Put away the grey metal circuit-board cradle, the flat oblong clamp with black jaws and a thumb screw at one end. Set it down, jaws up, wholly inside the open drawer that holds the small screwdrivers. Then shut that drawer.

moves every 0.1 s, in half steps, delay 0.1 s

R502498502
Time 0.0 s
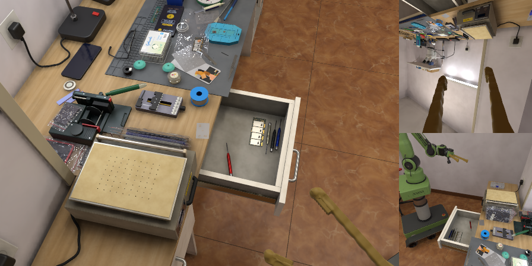C557 R527623291428511569437530429096e668519249

R496500510494500502500
R486504520486500506500
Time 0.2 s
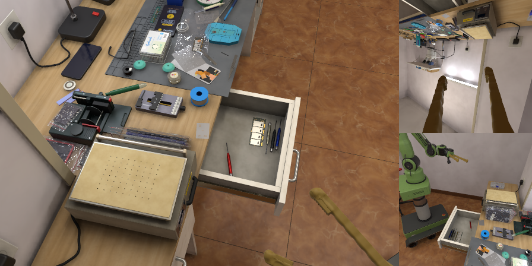C557 R526624291428512568437529428096e668519249

R478508532478502512500
R472512538470504514500
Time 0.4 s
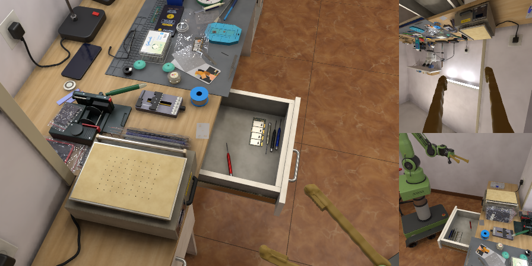C557 R524624293428514568436523427096e668519248

R470512542468504516500
R472512542468504516500
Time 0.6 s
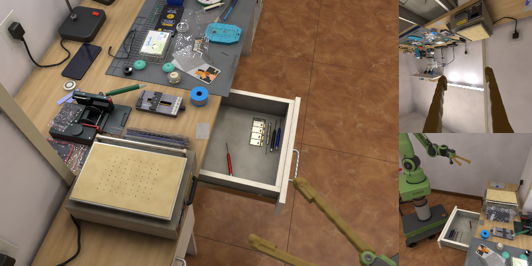C557 R521626298428518567434511426096e665519248

R470514544466504516500
R472516546464506514500
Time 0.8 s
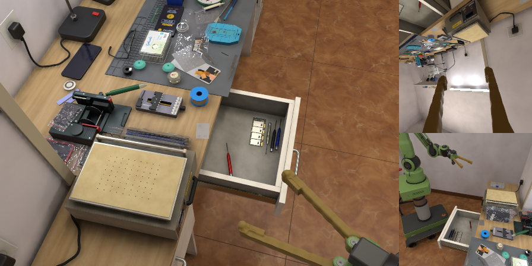C557 R518628302428521566432498426096e662519248

R474516546466506514500
R474516546466506514500
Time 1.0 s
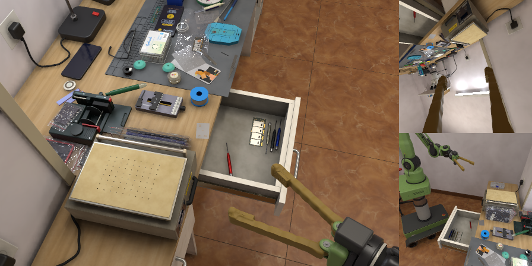C557 R514630308428527564431481430096e658519248

R474516548466508514500
R476516548466510514500
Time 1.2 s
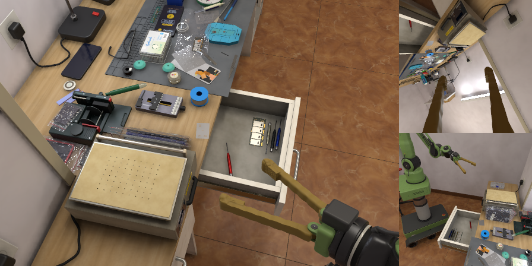C557 R511632312428530562431471434096e656519249

R476518548466510514500
R476518550466510514500
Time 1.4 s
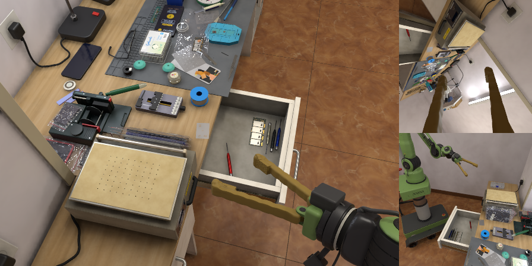C557 R508634318428535560431456443096e651519251

R476518550466510512500
R478518550466512512500
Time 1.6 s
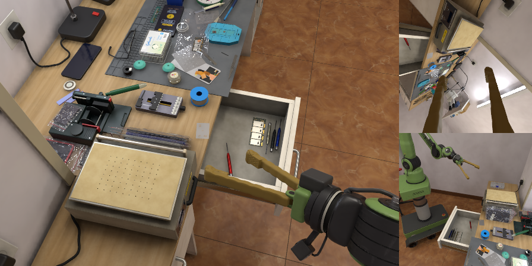C557 R505636324428539558431446451096e647519253

R480518550466512512500
R480518550466514512500
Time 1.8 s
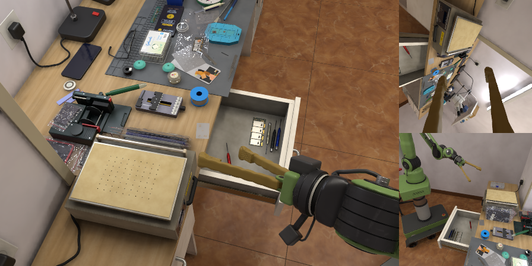C557 R503638328429542557432439459096e645519254

R482518550466514510500
R482520550466514510500
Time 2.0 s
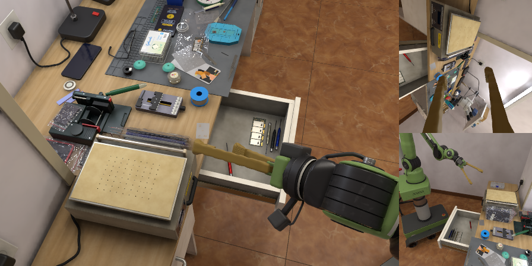C557 R500641334430547554433430474096e640520257

R482520552468514510500
R482520552468516510500
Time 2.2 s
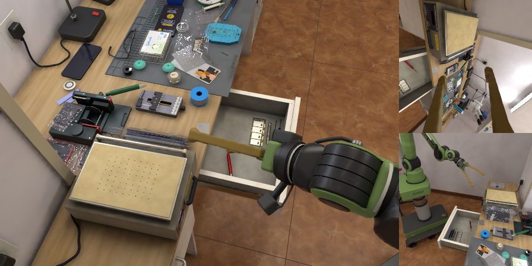C557 R497643340431550552435425487096e636521260

R484520550466516510500
R484520550466518510500
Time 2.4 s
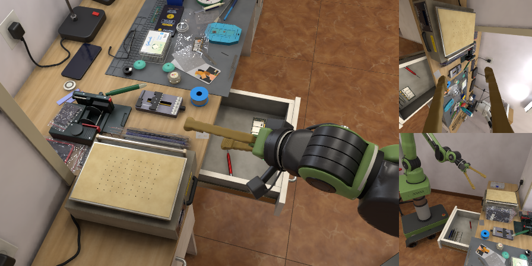C557 R495645345432554549438422501096e633522263

R482520552468518508500
R482520552468518508500
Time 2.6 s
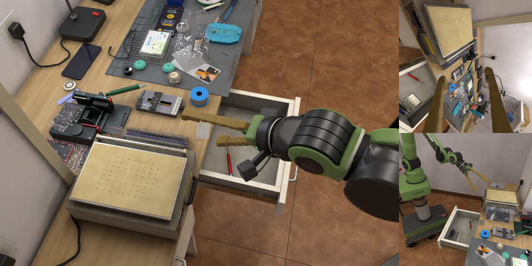C557 R493648351433558547441421514096e629523266

R484520550468518508500
R486520550470520508500
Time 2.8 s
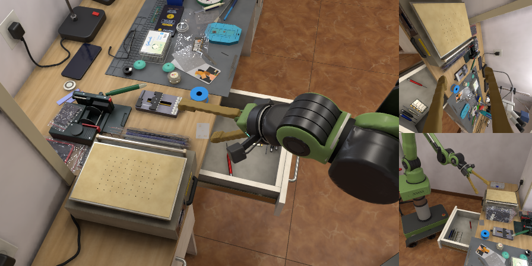C557 R491650356435561544445421528096e626525270

R484522550470520508500
R484522552468522508500
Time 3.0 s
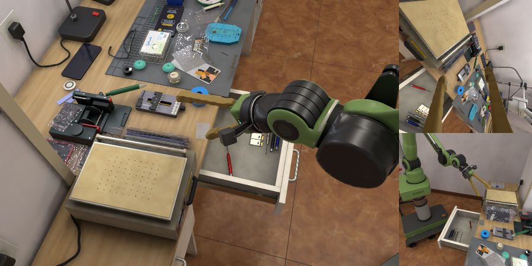C557 R489653361436564542450423541096e622526274

R484522550468522506500
R484522550470522504500
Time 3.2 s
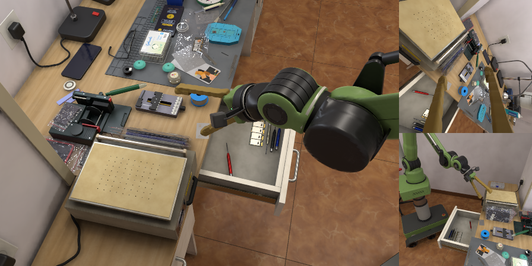C557 R487655367438568539456428554096e619528278

R484522550470522504500
R484524548470522506500
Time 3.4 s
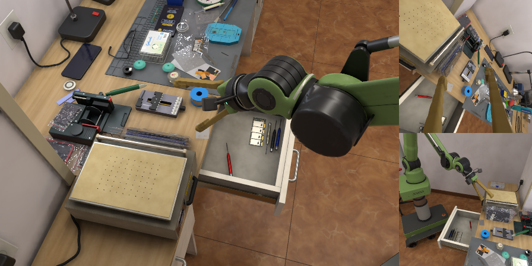C557 R486657371439570537461433563096e617530280

R484524548472524506500
R482524548472524504500
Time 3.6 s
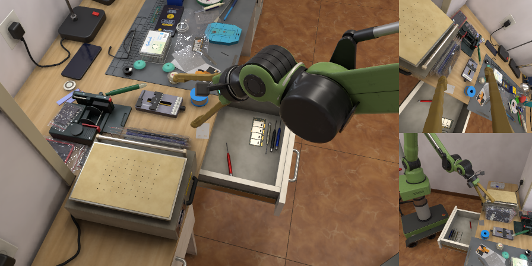C557 R483661377441573534470441575096e612533286

R482524548472524502500
R482526548472524502500
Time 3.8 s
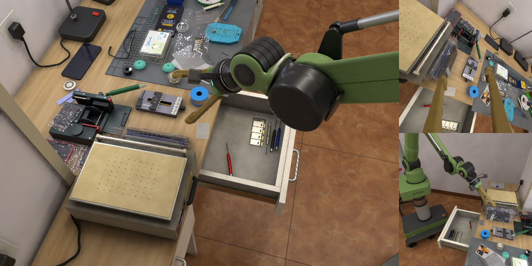C557 R481663382443576531478450584096e609537291

R480526544472526504500
R480526544472526502500
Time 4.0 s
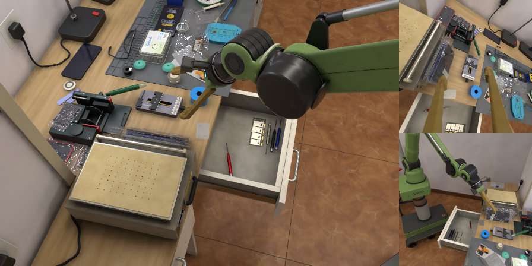C557 R479667387445579528487459590096e605540295

R480526546472526502500
R478528544474526502500
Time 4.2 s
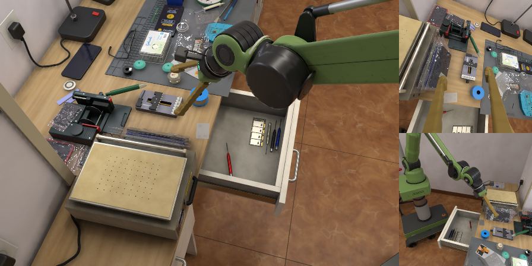C557 R477669391447581525494466594096e603542297

R474528540474526500500
R472528536474528500500
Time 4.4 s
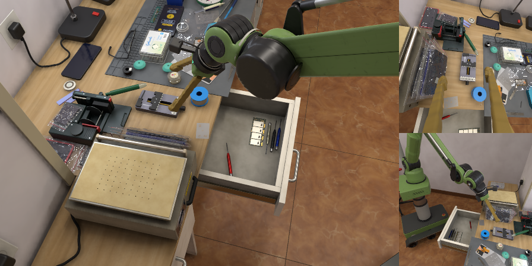C557 R474672395449583522503476597096e600546302

R472530534476528500500
R470528530476528498500
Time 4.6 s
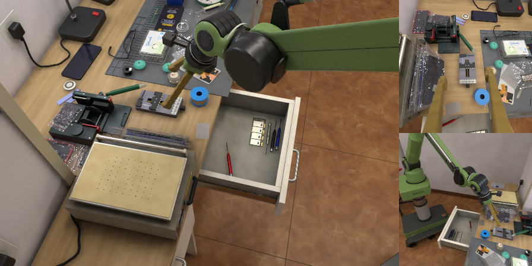C557 R470676400452586519516488598096e594553308

R472526524478524498500
R476522518484518500500
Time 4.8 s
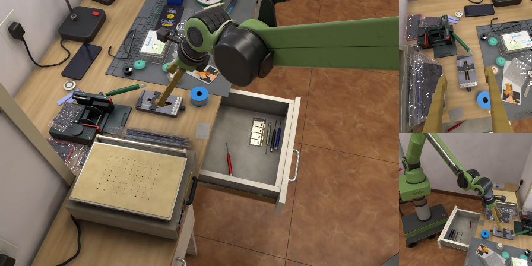C557 R467679403455588515526496597096e591558311

R486512512492510500500
R494504506496504500500
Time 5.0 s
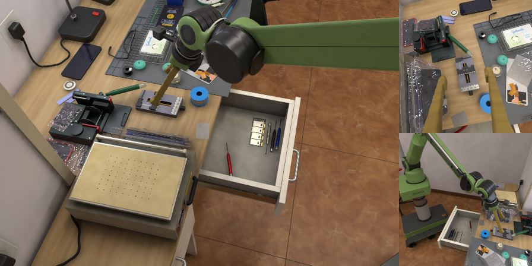C557 R465681404455588514530499596096e590560312

R502498500
hold
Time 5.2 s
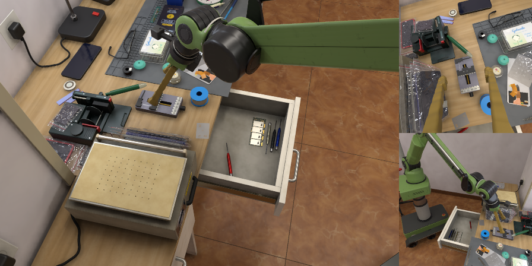C557 R464681404455588514530501595096e589561313

hold
hold
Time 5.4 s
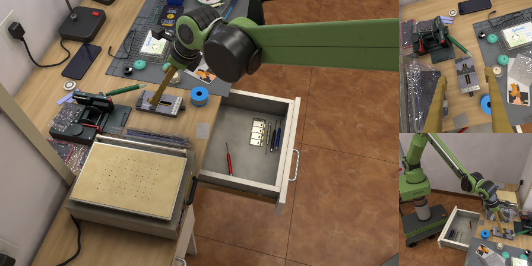C557 R465681404455588514530500595096e589561313

hold
R504498502
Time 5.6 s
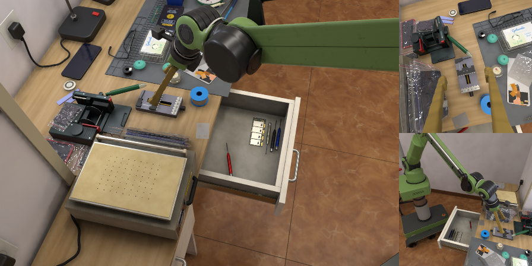C557 R465681404455588514530500595096e589561313

hold
hold
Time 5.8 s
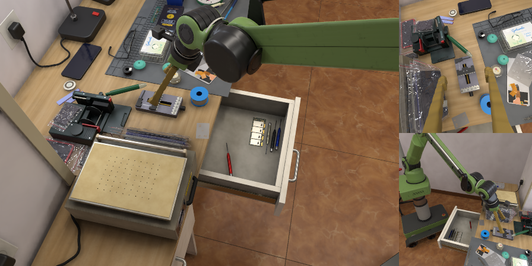C557 R465681404455588514530500595096e589561313

R500500502
R498512502
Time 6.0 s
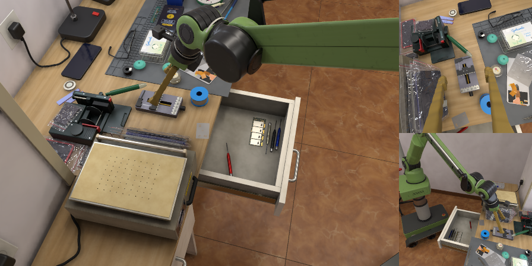C557 R465681404455588514530500595096e589561313

R496530502500498500500
R494548502500494500500
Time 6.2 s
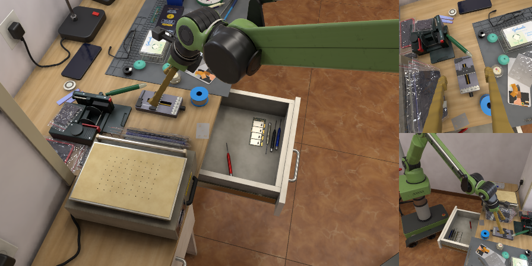C557 R464684404455588514530500595096e588563314

R492558504500494500500
R494554504500496500500
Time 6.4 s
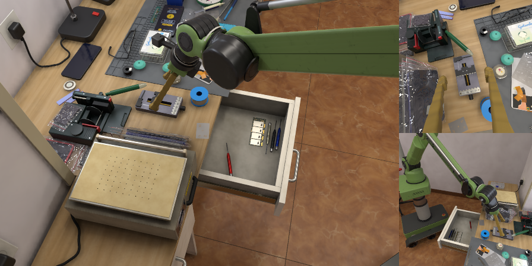C557 R463691405455588513527500596096e586566316

R494544502
R496534502
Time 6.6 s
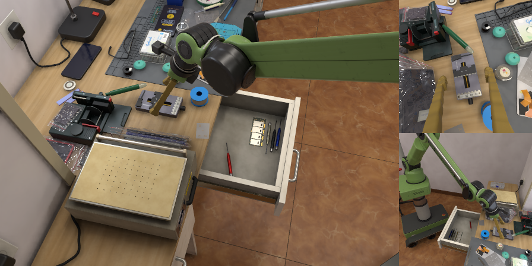C557 R462696405455588512527500596096e584569317

R496526502
R500512502
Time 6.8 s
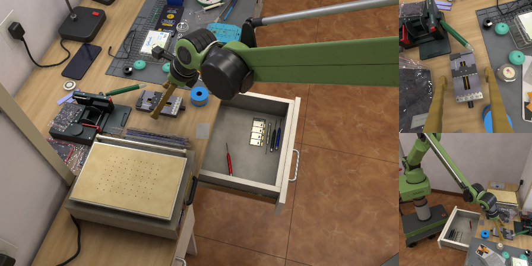C557 R462699405455588512527500596096e583571318

hold
hold
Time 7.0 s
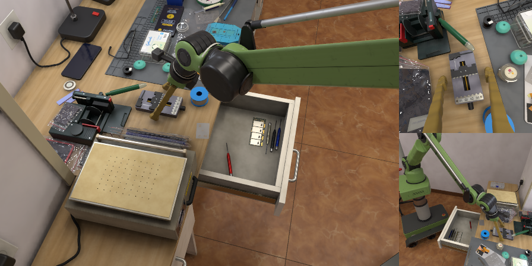C557 R462700405455588512527500596096e583572318

R500500500500500500460
R500500500500500500460
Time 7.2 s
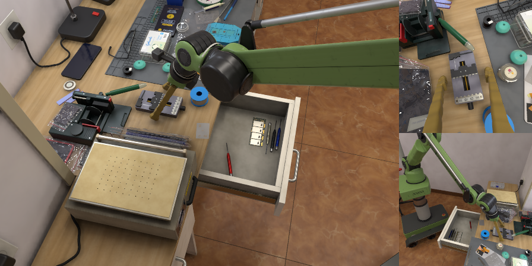C557 R462700405455588512527500596096e583572318

R502498500500500500460
R502498502500500500460
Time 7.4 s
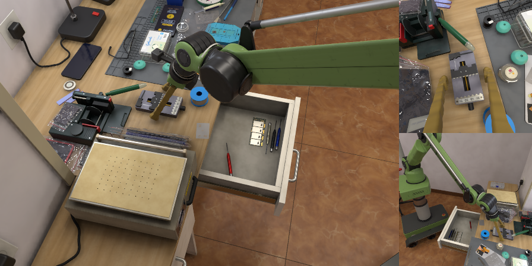C557 R462700405455588513527500596083e583572318

R502498502500500500460
R502498502500500500460
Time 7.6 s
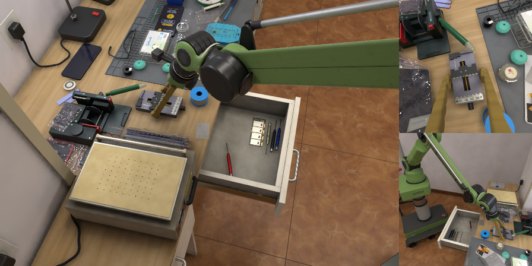C557 R462700405455588513527500596068e583572318

R502498500500500500460
R502498500500500500490
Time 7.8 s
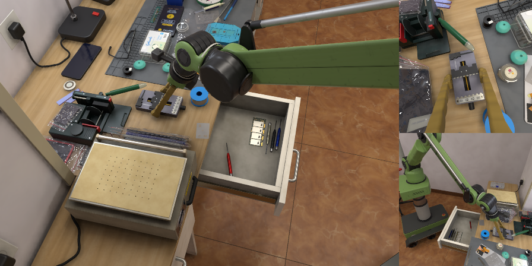C557 R462700405455588513527500596068e583572318

R502498500500500500490
R502498500500500500490
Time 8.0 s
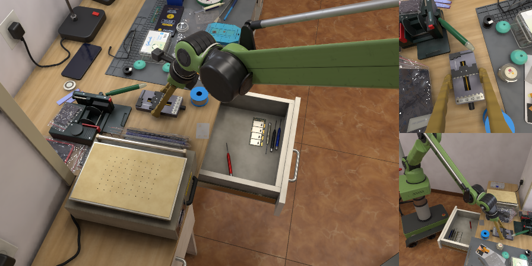C557 R462700405455588512527500596067e583572318

hold
hold
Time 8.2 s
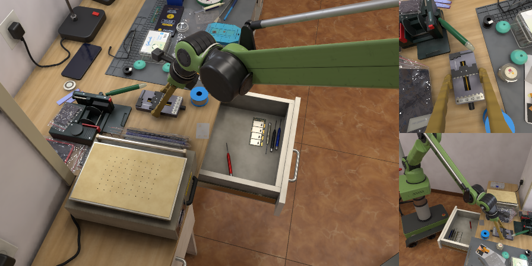C557 R462700405455588513527500596067e583572318

hold
hold
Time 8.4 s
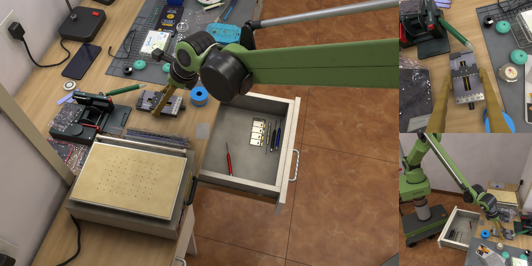C557 R462700405455588513527500596067e583572318

R506492492
R512484480
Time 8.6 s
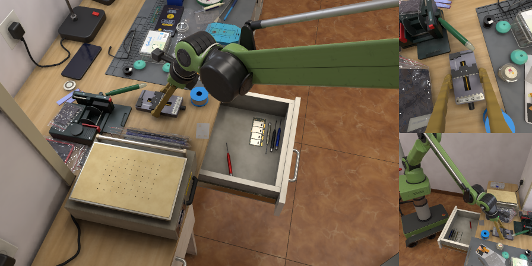C557 R462700404455588512527500596067e583571318

R518474472
R522466472
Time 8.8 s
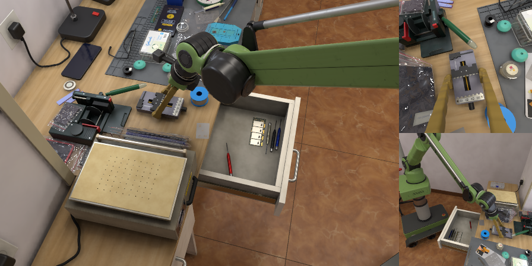C557 R464697401455588513527500596067e584568316

R526456478
R532450486
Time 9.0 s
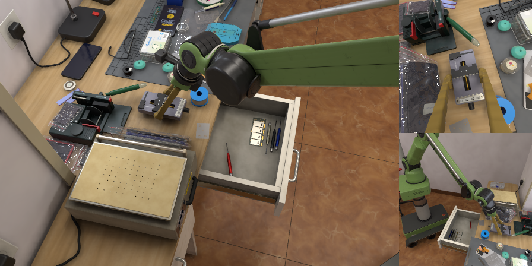C557 R466693398455588513527500596067e587563313

R544456490
R556466492
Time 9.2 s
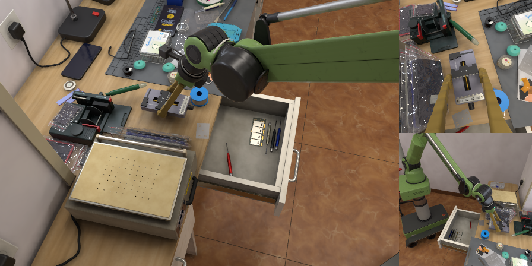C557 R471688397455588513527500596067e590559311

R576482496
R594496499
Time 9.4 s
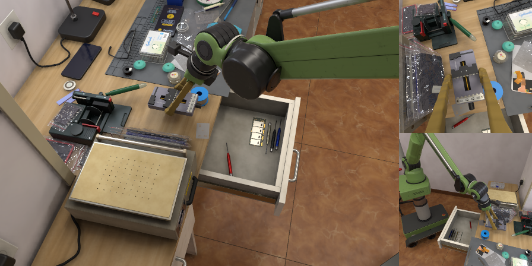C557 R478686396455588513527500596067e595554310

R602502499
R604504499
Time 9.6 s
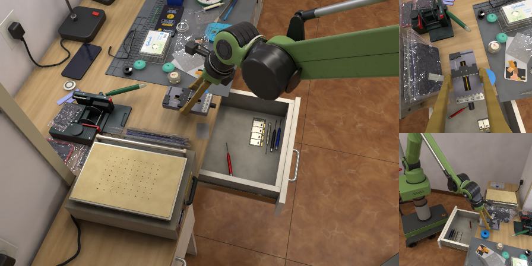C557 R486687396454588513527500596067e598552309

R604506499
R604508499
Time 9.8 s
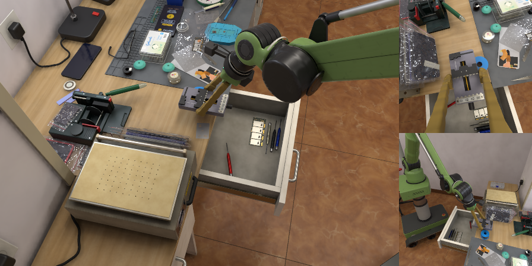C557 R500687396454588513527500596067e605547308

R604514503
R600522505
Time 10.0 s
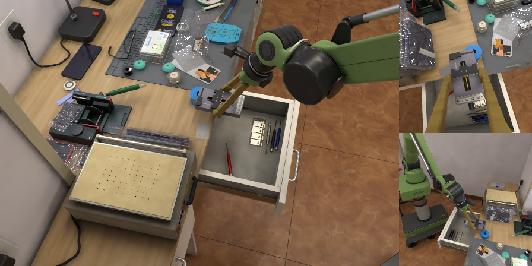C557 R511689396454588513527500596067e610545308

R590526508
R578526508
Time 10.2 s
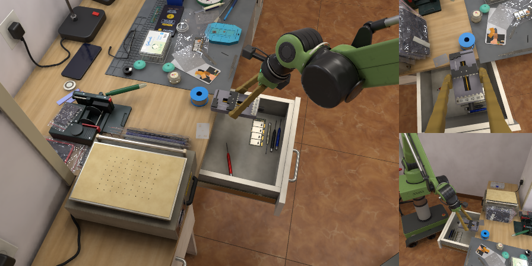C557 R519691396454588513527500596067e612544309

R556522508498502498500
R534514506
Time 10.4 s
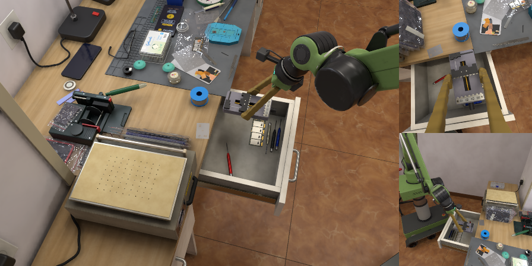C557 R527694397454588513527500596067e615544310

R516506504
hold
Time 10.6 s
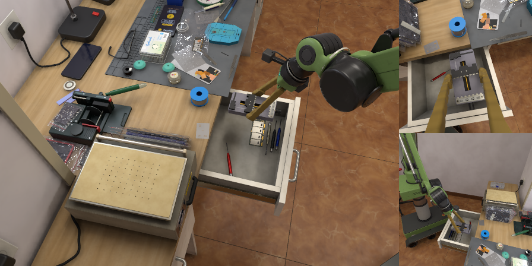C557 R529696397455588513528500596067e616544312

hold
hold
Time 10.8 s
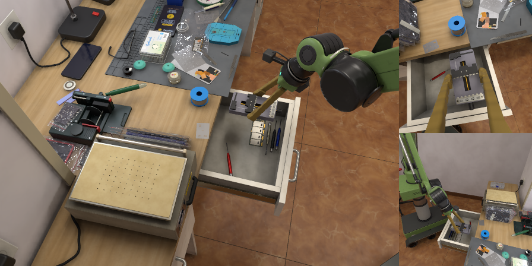C557 R530696397455589513528500596067e616544312

R506510502
R508526504
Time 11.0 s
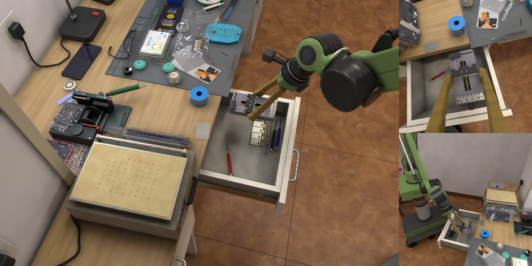C557 R530697397455589513528500596067e615545312

R508544506
R508556506
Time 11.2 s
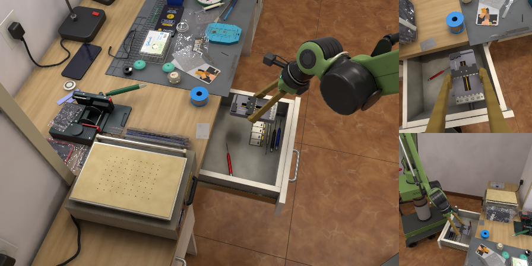C557 R531702398455588513528500596067e614547315

R504562504
R498562502
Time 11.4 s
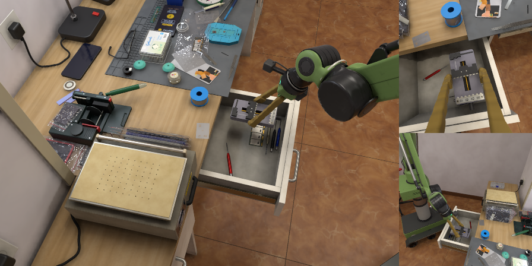C557 R531709398455588513528500596067e612551319

R482554506
R466544510
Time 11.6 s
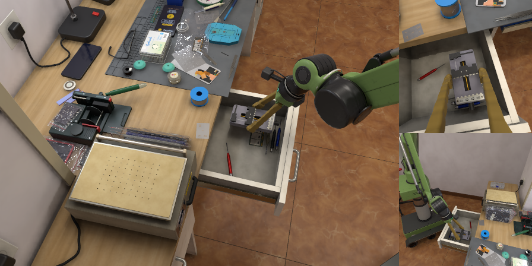C557 R530714399455588513528500596067e610554321

R452528514
R444514516
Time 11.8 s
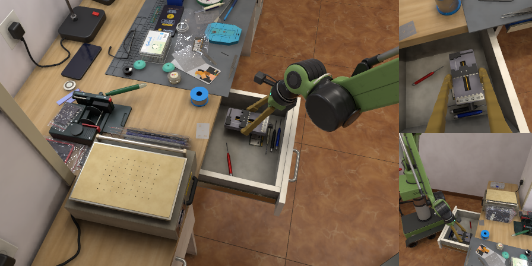C557 R524719400455589512528500596067e605560325

R440506518
R442506516
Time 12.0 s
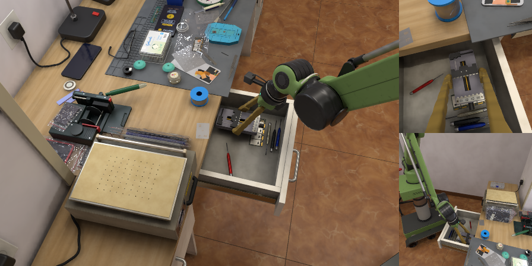C557 R517720402456589512527501596067e601563326

R458514512
R476518508
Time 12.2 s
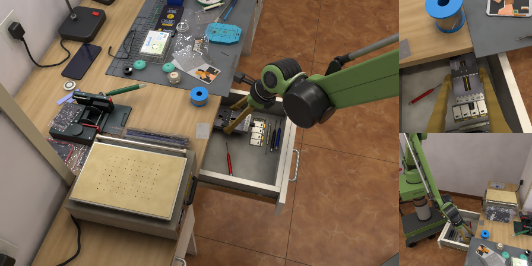C557 R512722403456589512527500596067e599566326

R490518504
R498516502
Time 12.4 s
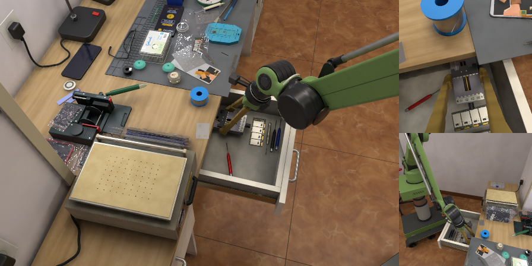C557 R510724404455589513528500596067e597568328

R500510502
hold
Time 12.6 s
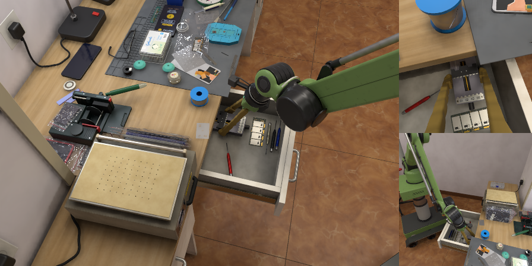C557 R510726404455588513528500596067e597568328

R502500500
hold
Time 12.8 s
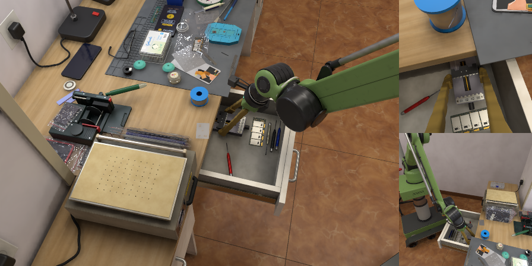C557 R510726404455588513528500596067e597569328

R502496500
hold
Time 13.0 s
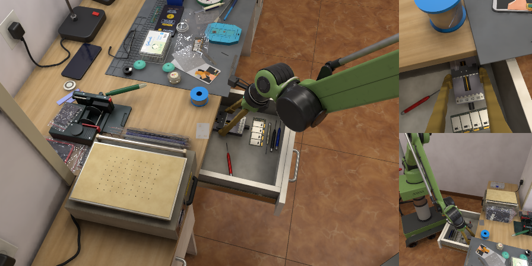C557 R510726404455589513528500596067e597569328

hold
R502498502
R502500502500500500519
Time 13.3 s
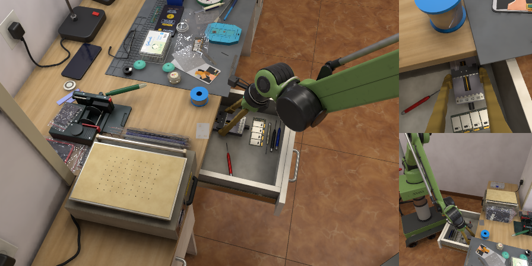C557 R510726404455589513528500596067e597569328

hold
hold
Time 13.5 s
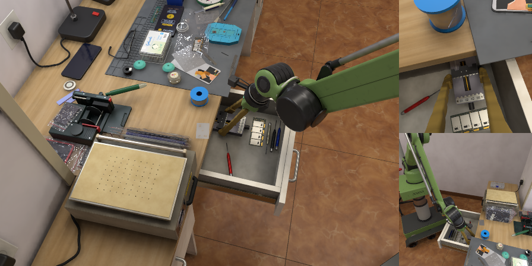C557 R510726404455589513528500596072e597569328

hold
hold
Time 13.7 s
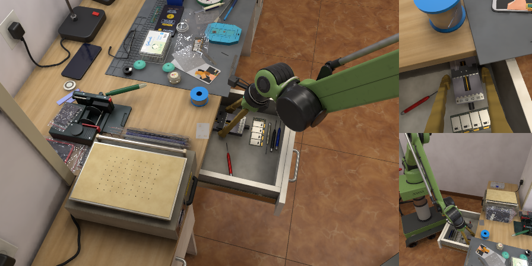C557 R510726404455589513528500596086e597569328

hold
R502498500
R506488498
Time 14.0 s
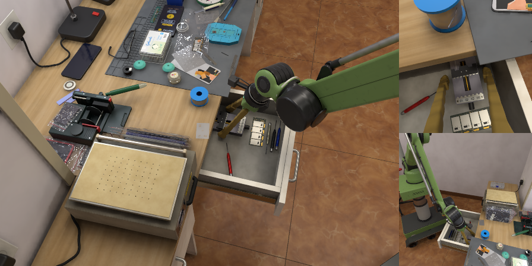C557 R510726404455589513528500596086e597569328

R512476498
R526464494
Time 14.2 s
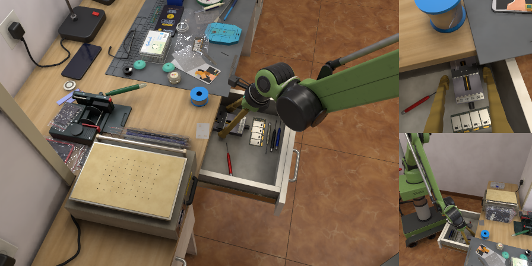C557 R510725404455589513528500596086e597568328

R540454488500500502500
R558446480
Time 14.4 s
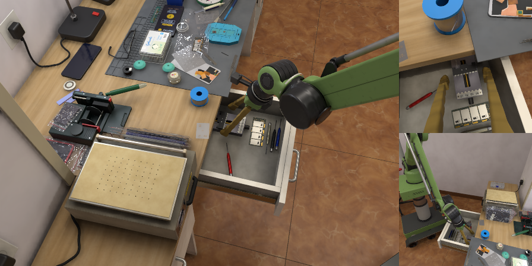C557 R514720403455588513528500596086e601562325

R572446476
R582446472
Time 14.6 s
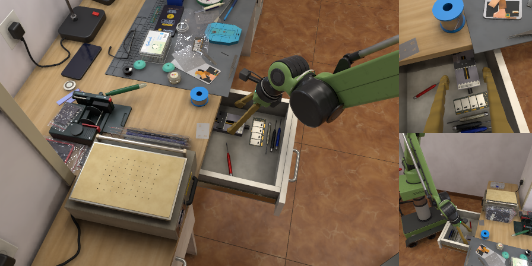C557 R521714400455588513528500596086e607556322

R586448470500498502500
R588456466
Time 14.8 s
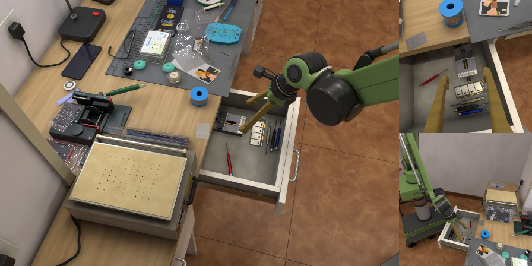C557 R530708397454588513527500596086e613549318

R588464462
R590472456500500500500
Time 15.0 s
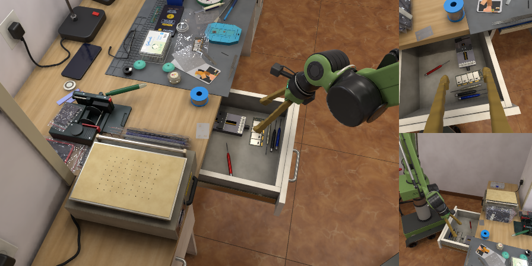C557 R537704394453588513527500596086e616547316

R590482452
R586492452500500500500
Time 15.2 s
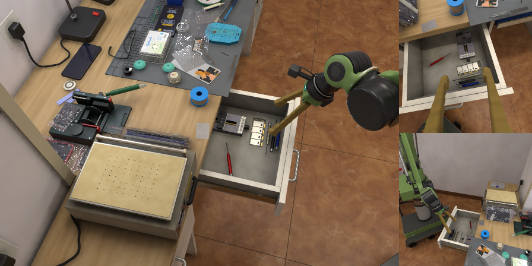C557 R549701388453587513527500596086e624540310

R580500452
R562516462
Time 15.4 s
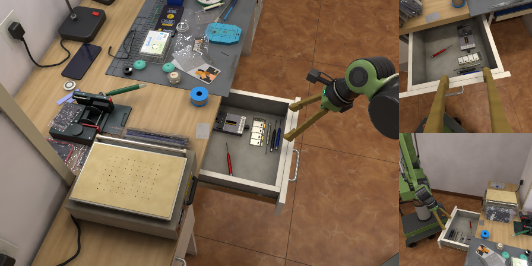C557 R558700383453587514527500596086e628538308

R540536474500500500500
R514554490
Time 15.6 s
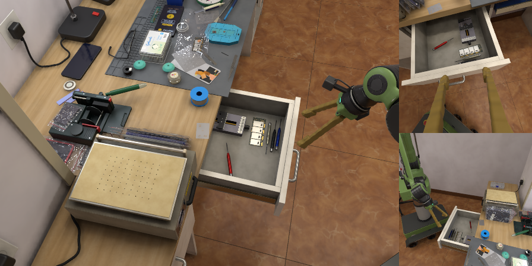C557 R564702379452587514527499596086e629539310

R498564498498498500500
R492558504498498500500
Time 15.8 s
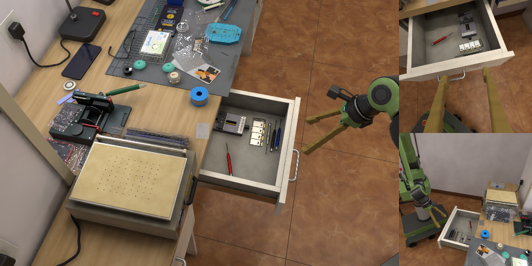C557 R565709377452587514527499596086e626543316

R494540504
R498518500
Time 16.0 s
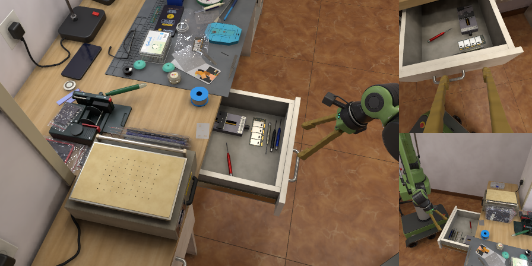C557 R564715378451586514527500596086e624547320

hold
hold
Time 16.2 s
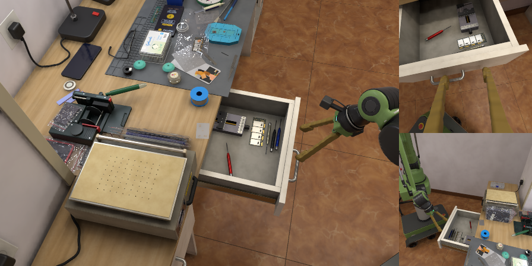C557 R563716378452587513526500596086e623547320

hold
R494500504
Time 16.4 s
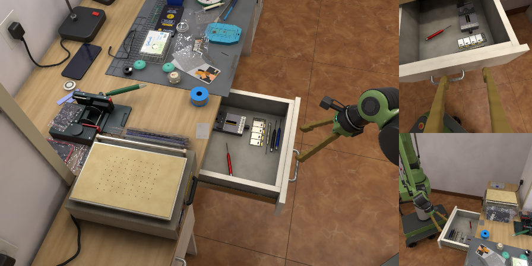C557 R563716378452587513526500596086e623547320

R488500504
R486500506
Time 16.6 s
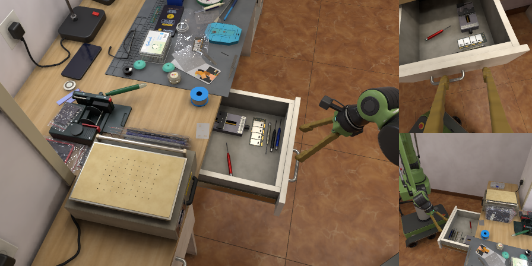C557 R562716378452587513526500596086e622548320

R486498506
R480498506
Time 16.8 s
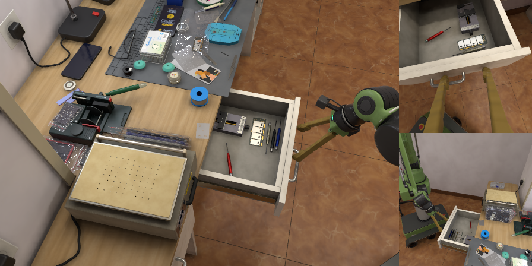C557 R561716379452587513526500596086e622548320

R474498508
R466500510
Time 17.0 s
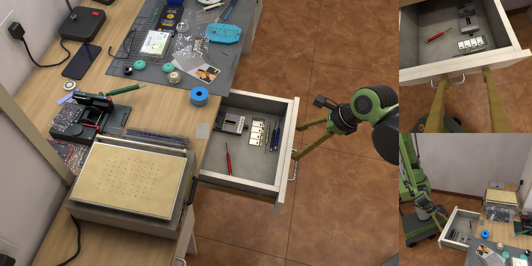C557 R559716379452587513526500597086e620548320

R460500512
R454500514
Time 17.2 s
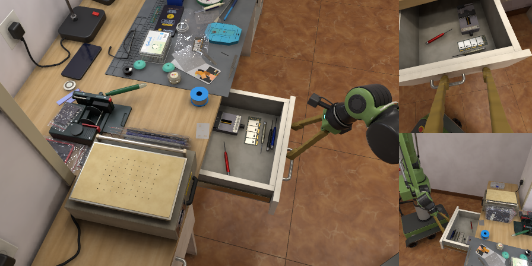C557 R556716380452587513526500596086e619548320

R448500516
R444500516
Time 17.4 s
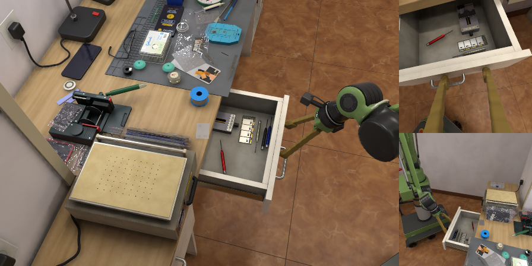C557 R550716382452587513526500596087e616550320

R444500516
R446498516
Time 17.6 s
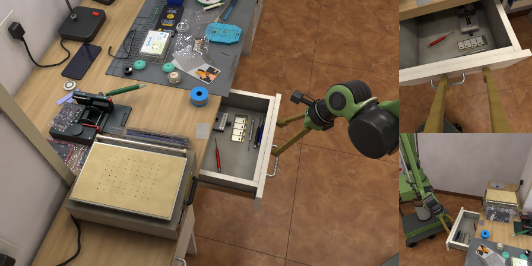C557 R544716383452587513526500596086e613551320

R446500516
R444500516
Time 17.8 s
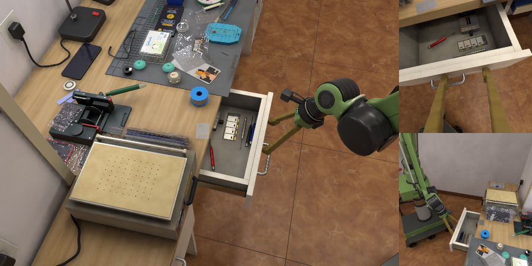C557 R539716385452587513526500596086e612551320

R444500516
R446498516
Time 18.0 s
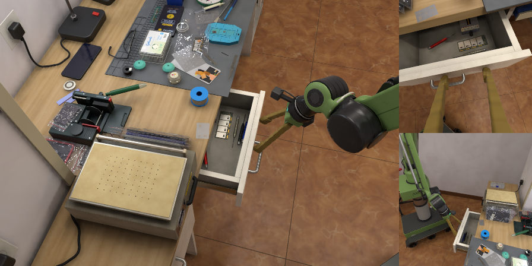C557 R531716387452587513526500596086e608554320

R446498516
R446500516
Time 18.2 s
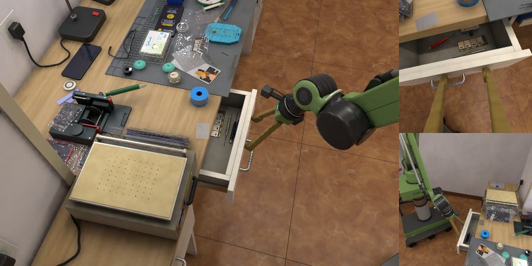C557 R527716388452587513526500596086e607554320

R448500516
R448500516
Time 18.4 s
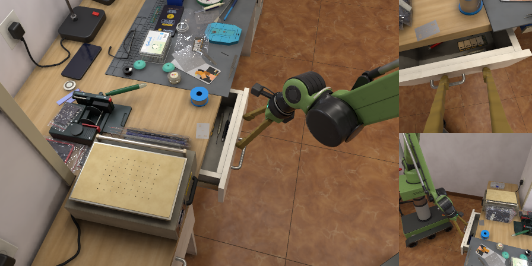C557 R520716390452587513526500596086e603557320

R452498516
R458498514
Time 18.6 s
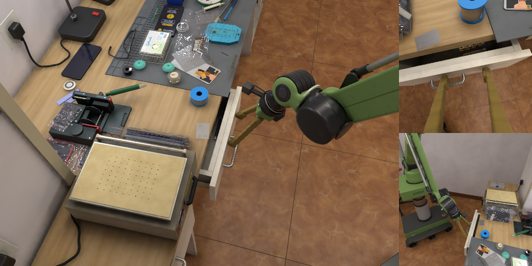C557 R514716391452587513526500597087e600558320

R466500510
R472500508
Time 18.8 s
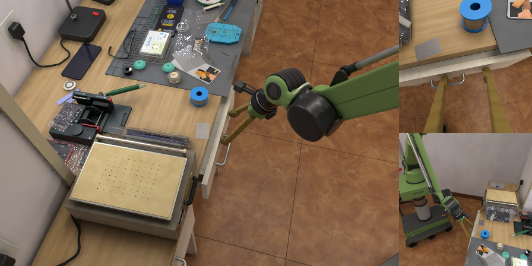C557 R510716393452587513526500597086e599560320

R478500508
R486500506
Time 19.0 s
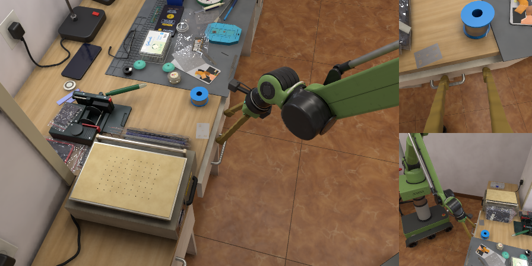C557 R507716393452587513526500597086e598560320

R490500504
R492500504
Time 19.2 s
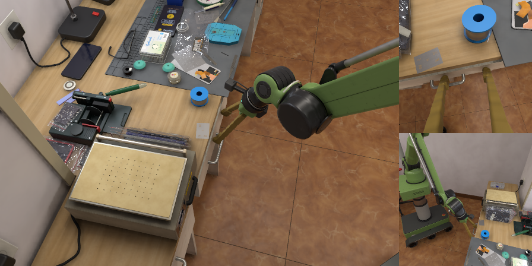C557 R506716394452587513526500597086e597561320

R494500504
R494500504
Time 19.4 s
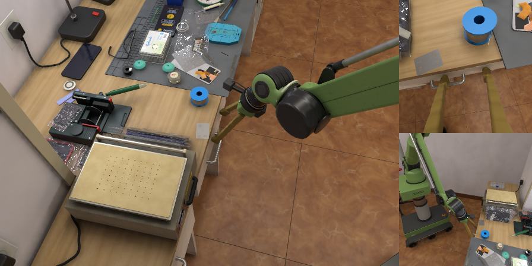C557 R505716394452587513526500597086e597561320

hold
R498500502
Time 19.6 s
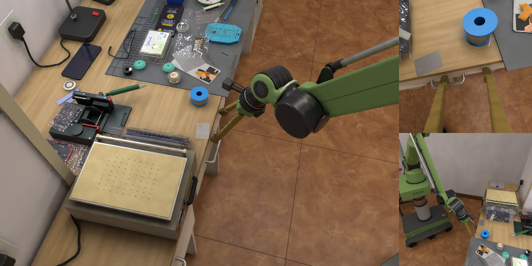C557 R504716394452587513526500597086e597561320

hold
hold
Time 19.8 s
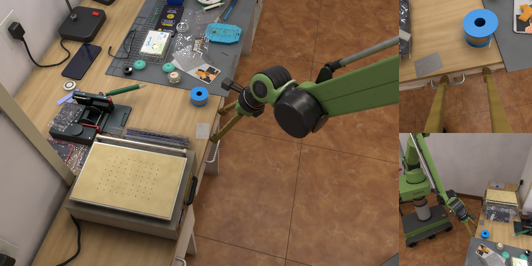C557 R504716394452587513526500597086e597561320

R500500502
R496500502
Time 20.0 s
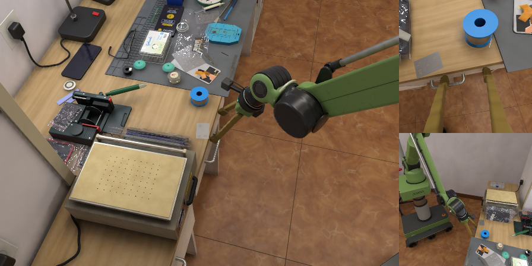C557 R503716394452587513526500597086e596561320

R496500504
R496500502
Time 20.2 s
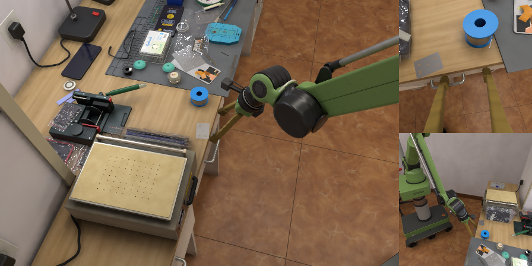C557 R503716395452587513526500597086e596562320

R496500502
R494500504
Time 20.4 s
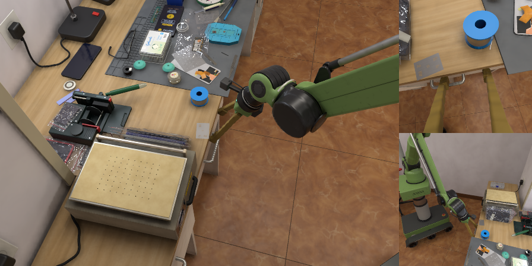C557 R503716395452587513526500597086e596562320

R502500500
hold
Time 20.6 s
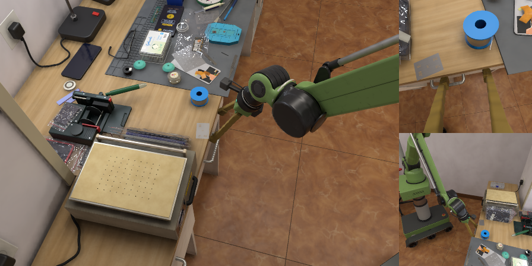C557 R503716395452587513526500597086e596562320

hold
hold
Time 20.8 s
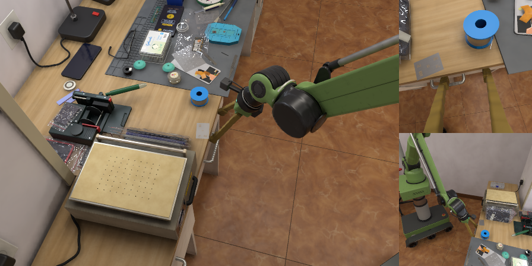C557 R503716394452587513526500597086e596562320

hold
hold
R516496498500500500503
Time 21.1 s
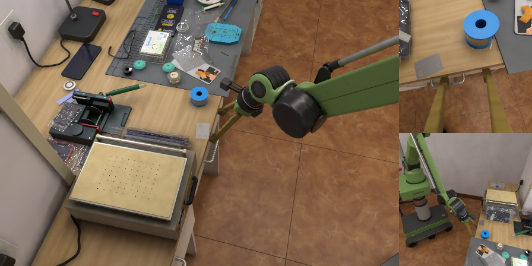C557 R503717394452587513526500596086e596562320

R534492494500500500510
R558484486
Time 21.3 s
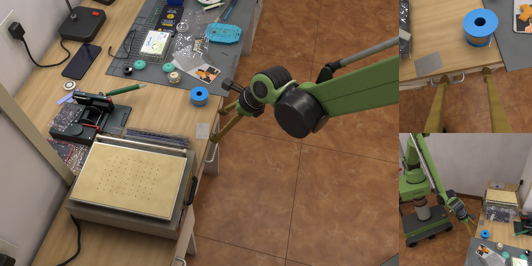C557 R506716394452587513526500597091e598560320

R574474480
R578462480
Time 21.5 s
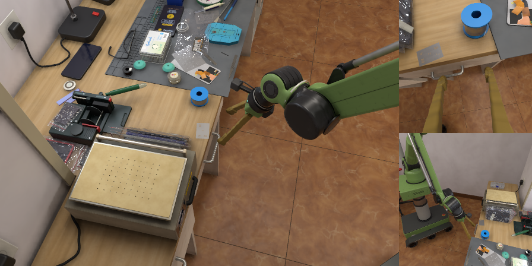C557 R514713391452587513526500596096e602556318

R568456482
R550464488
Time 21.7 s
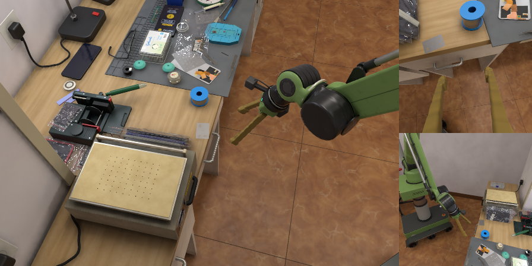C557 R521708389452586513526500596096e607551316

R534476492
R516490498
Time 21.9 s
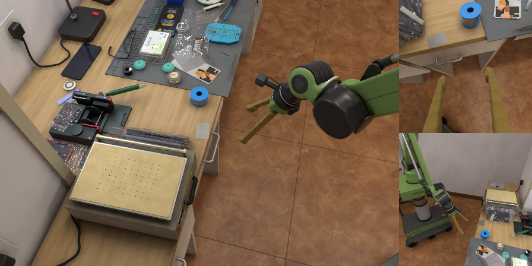C557 R524706389452587513526500596096e609549314

R506496500
hold
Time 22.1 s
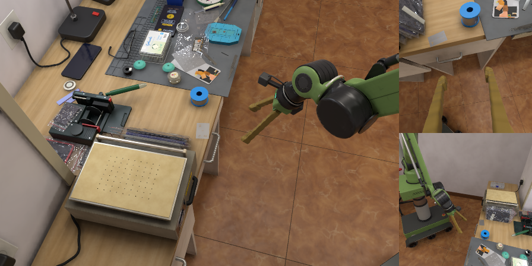C557 R526705388452587513526500596096e611548314

hold
hold
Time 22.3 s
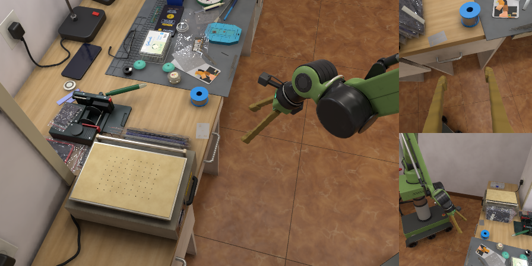C557 R526705388452587513526500596096e611548313

hold
hold
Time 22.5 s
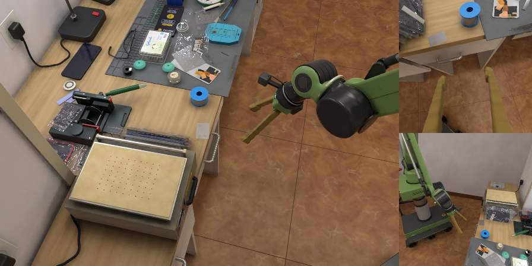C557 R526705388452587513526500596096e611548313

hold
hold
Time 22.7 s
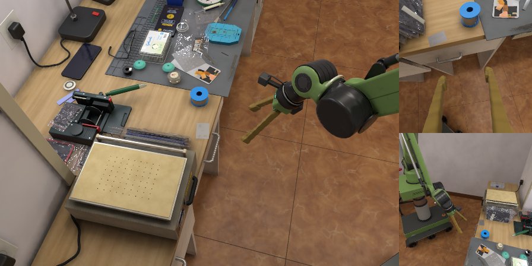C557 R526705388452587513526500596096e611548313

hold
hold
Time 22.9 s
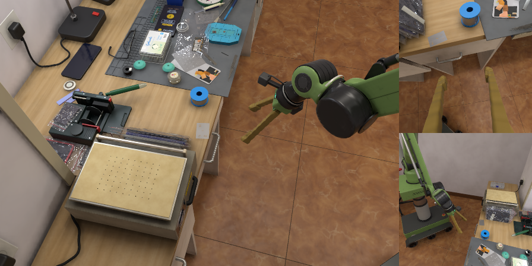C557 R526705388452587513526500596096e611548313

hold
hold
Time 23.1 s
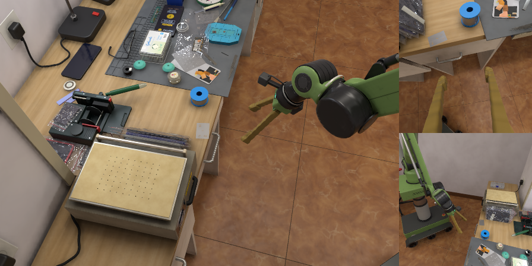C557 R526705388452587513526500596096e611548313

hold
hold
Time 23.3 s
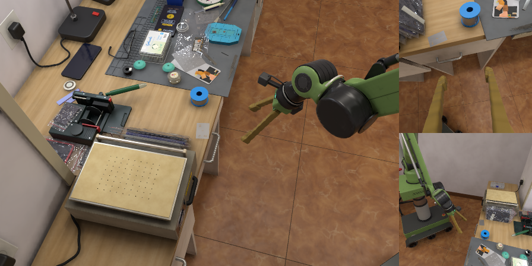C557 R526705388452587513526500596096e611548313

hold
hold
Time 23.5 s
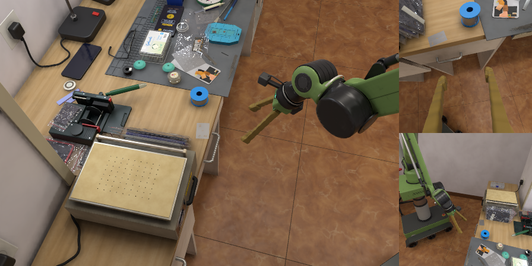C557 R526705388452587513526500596096e611548313

done
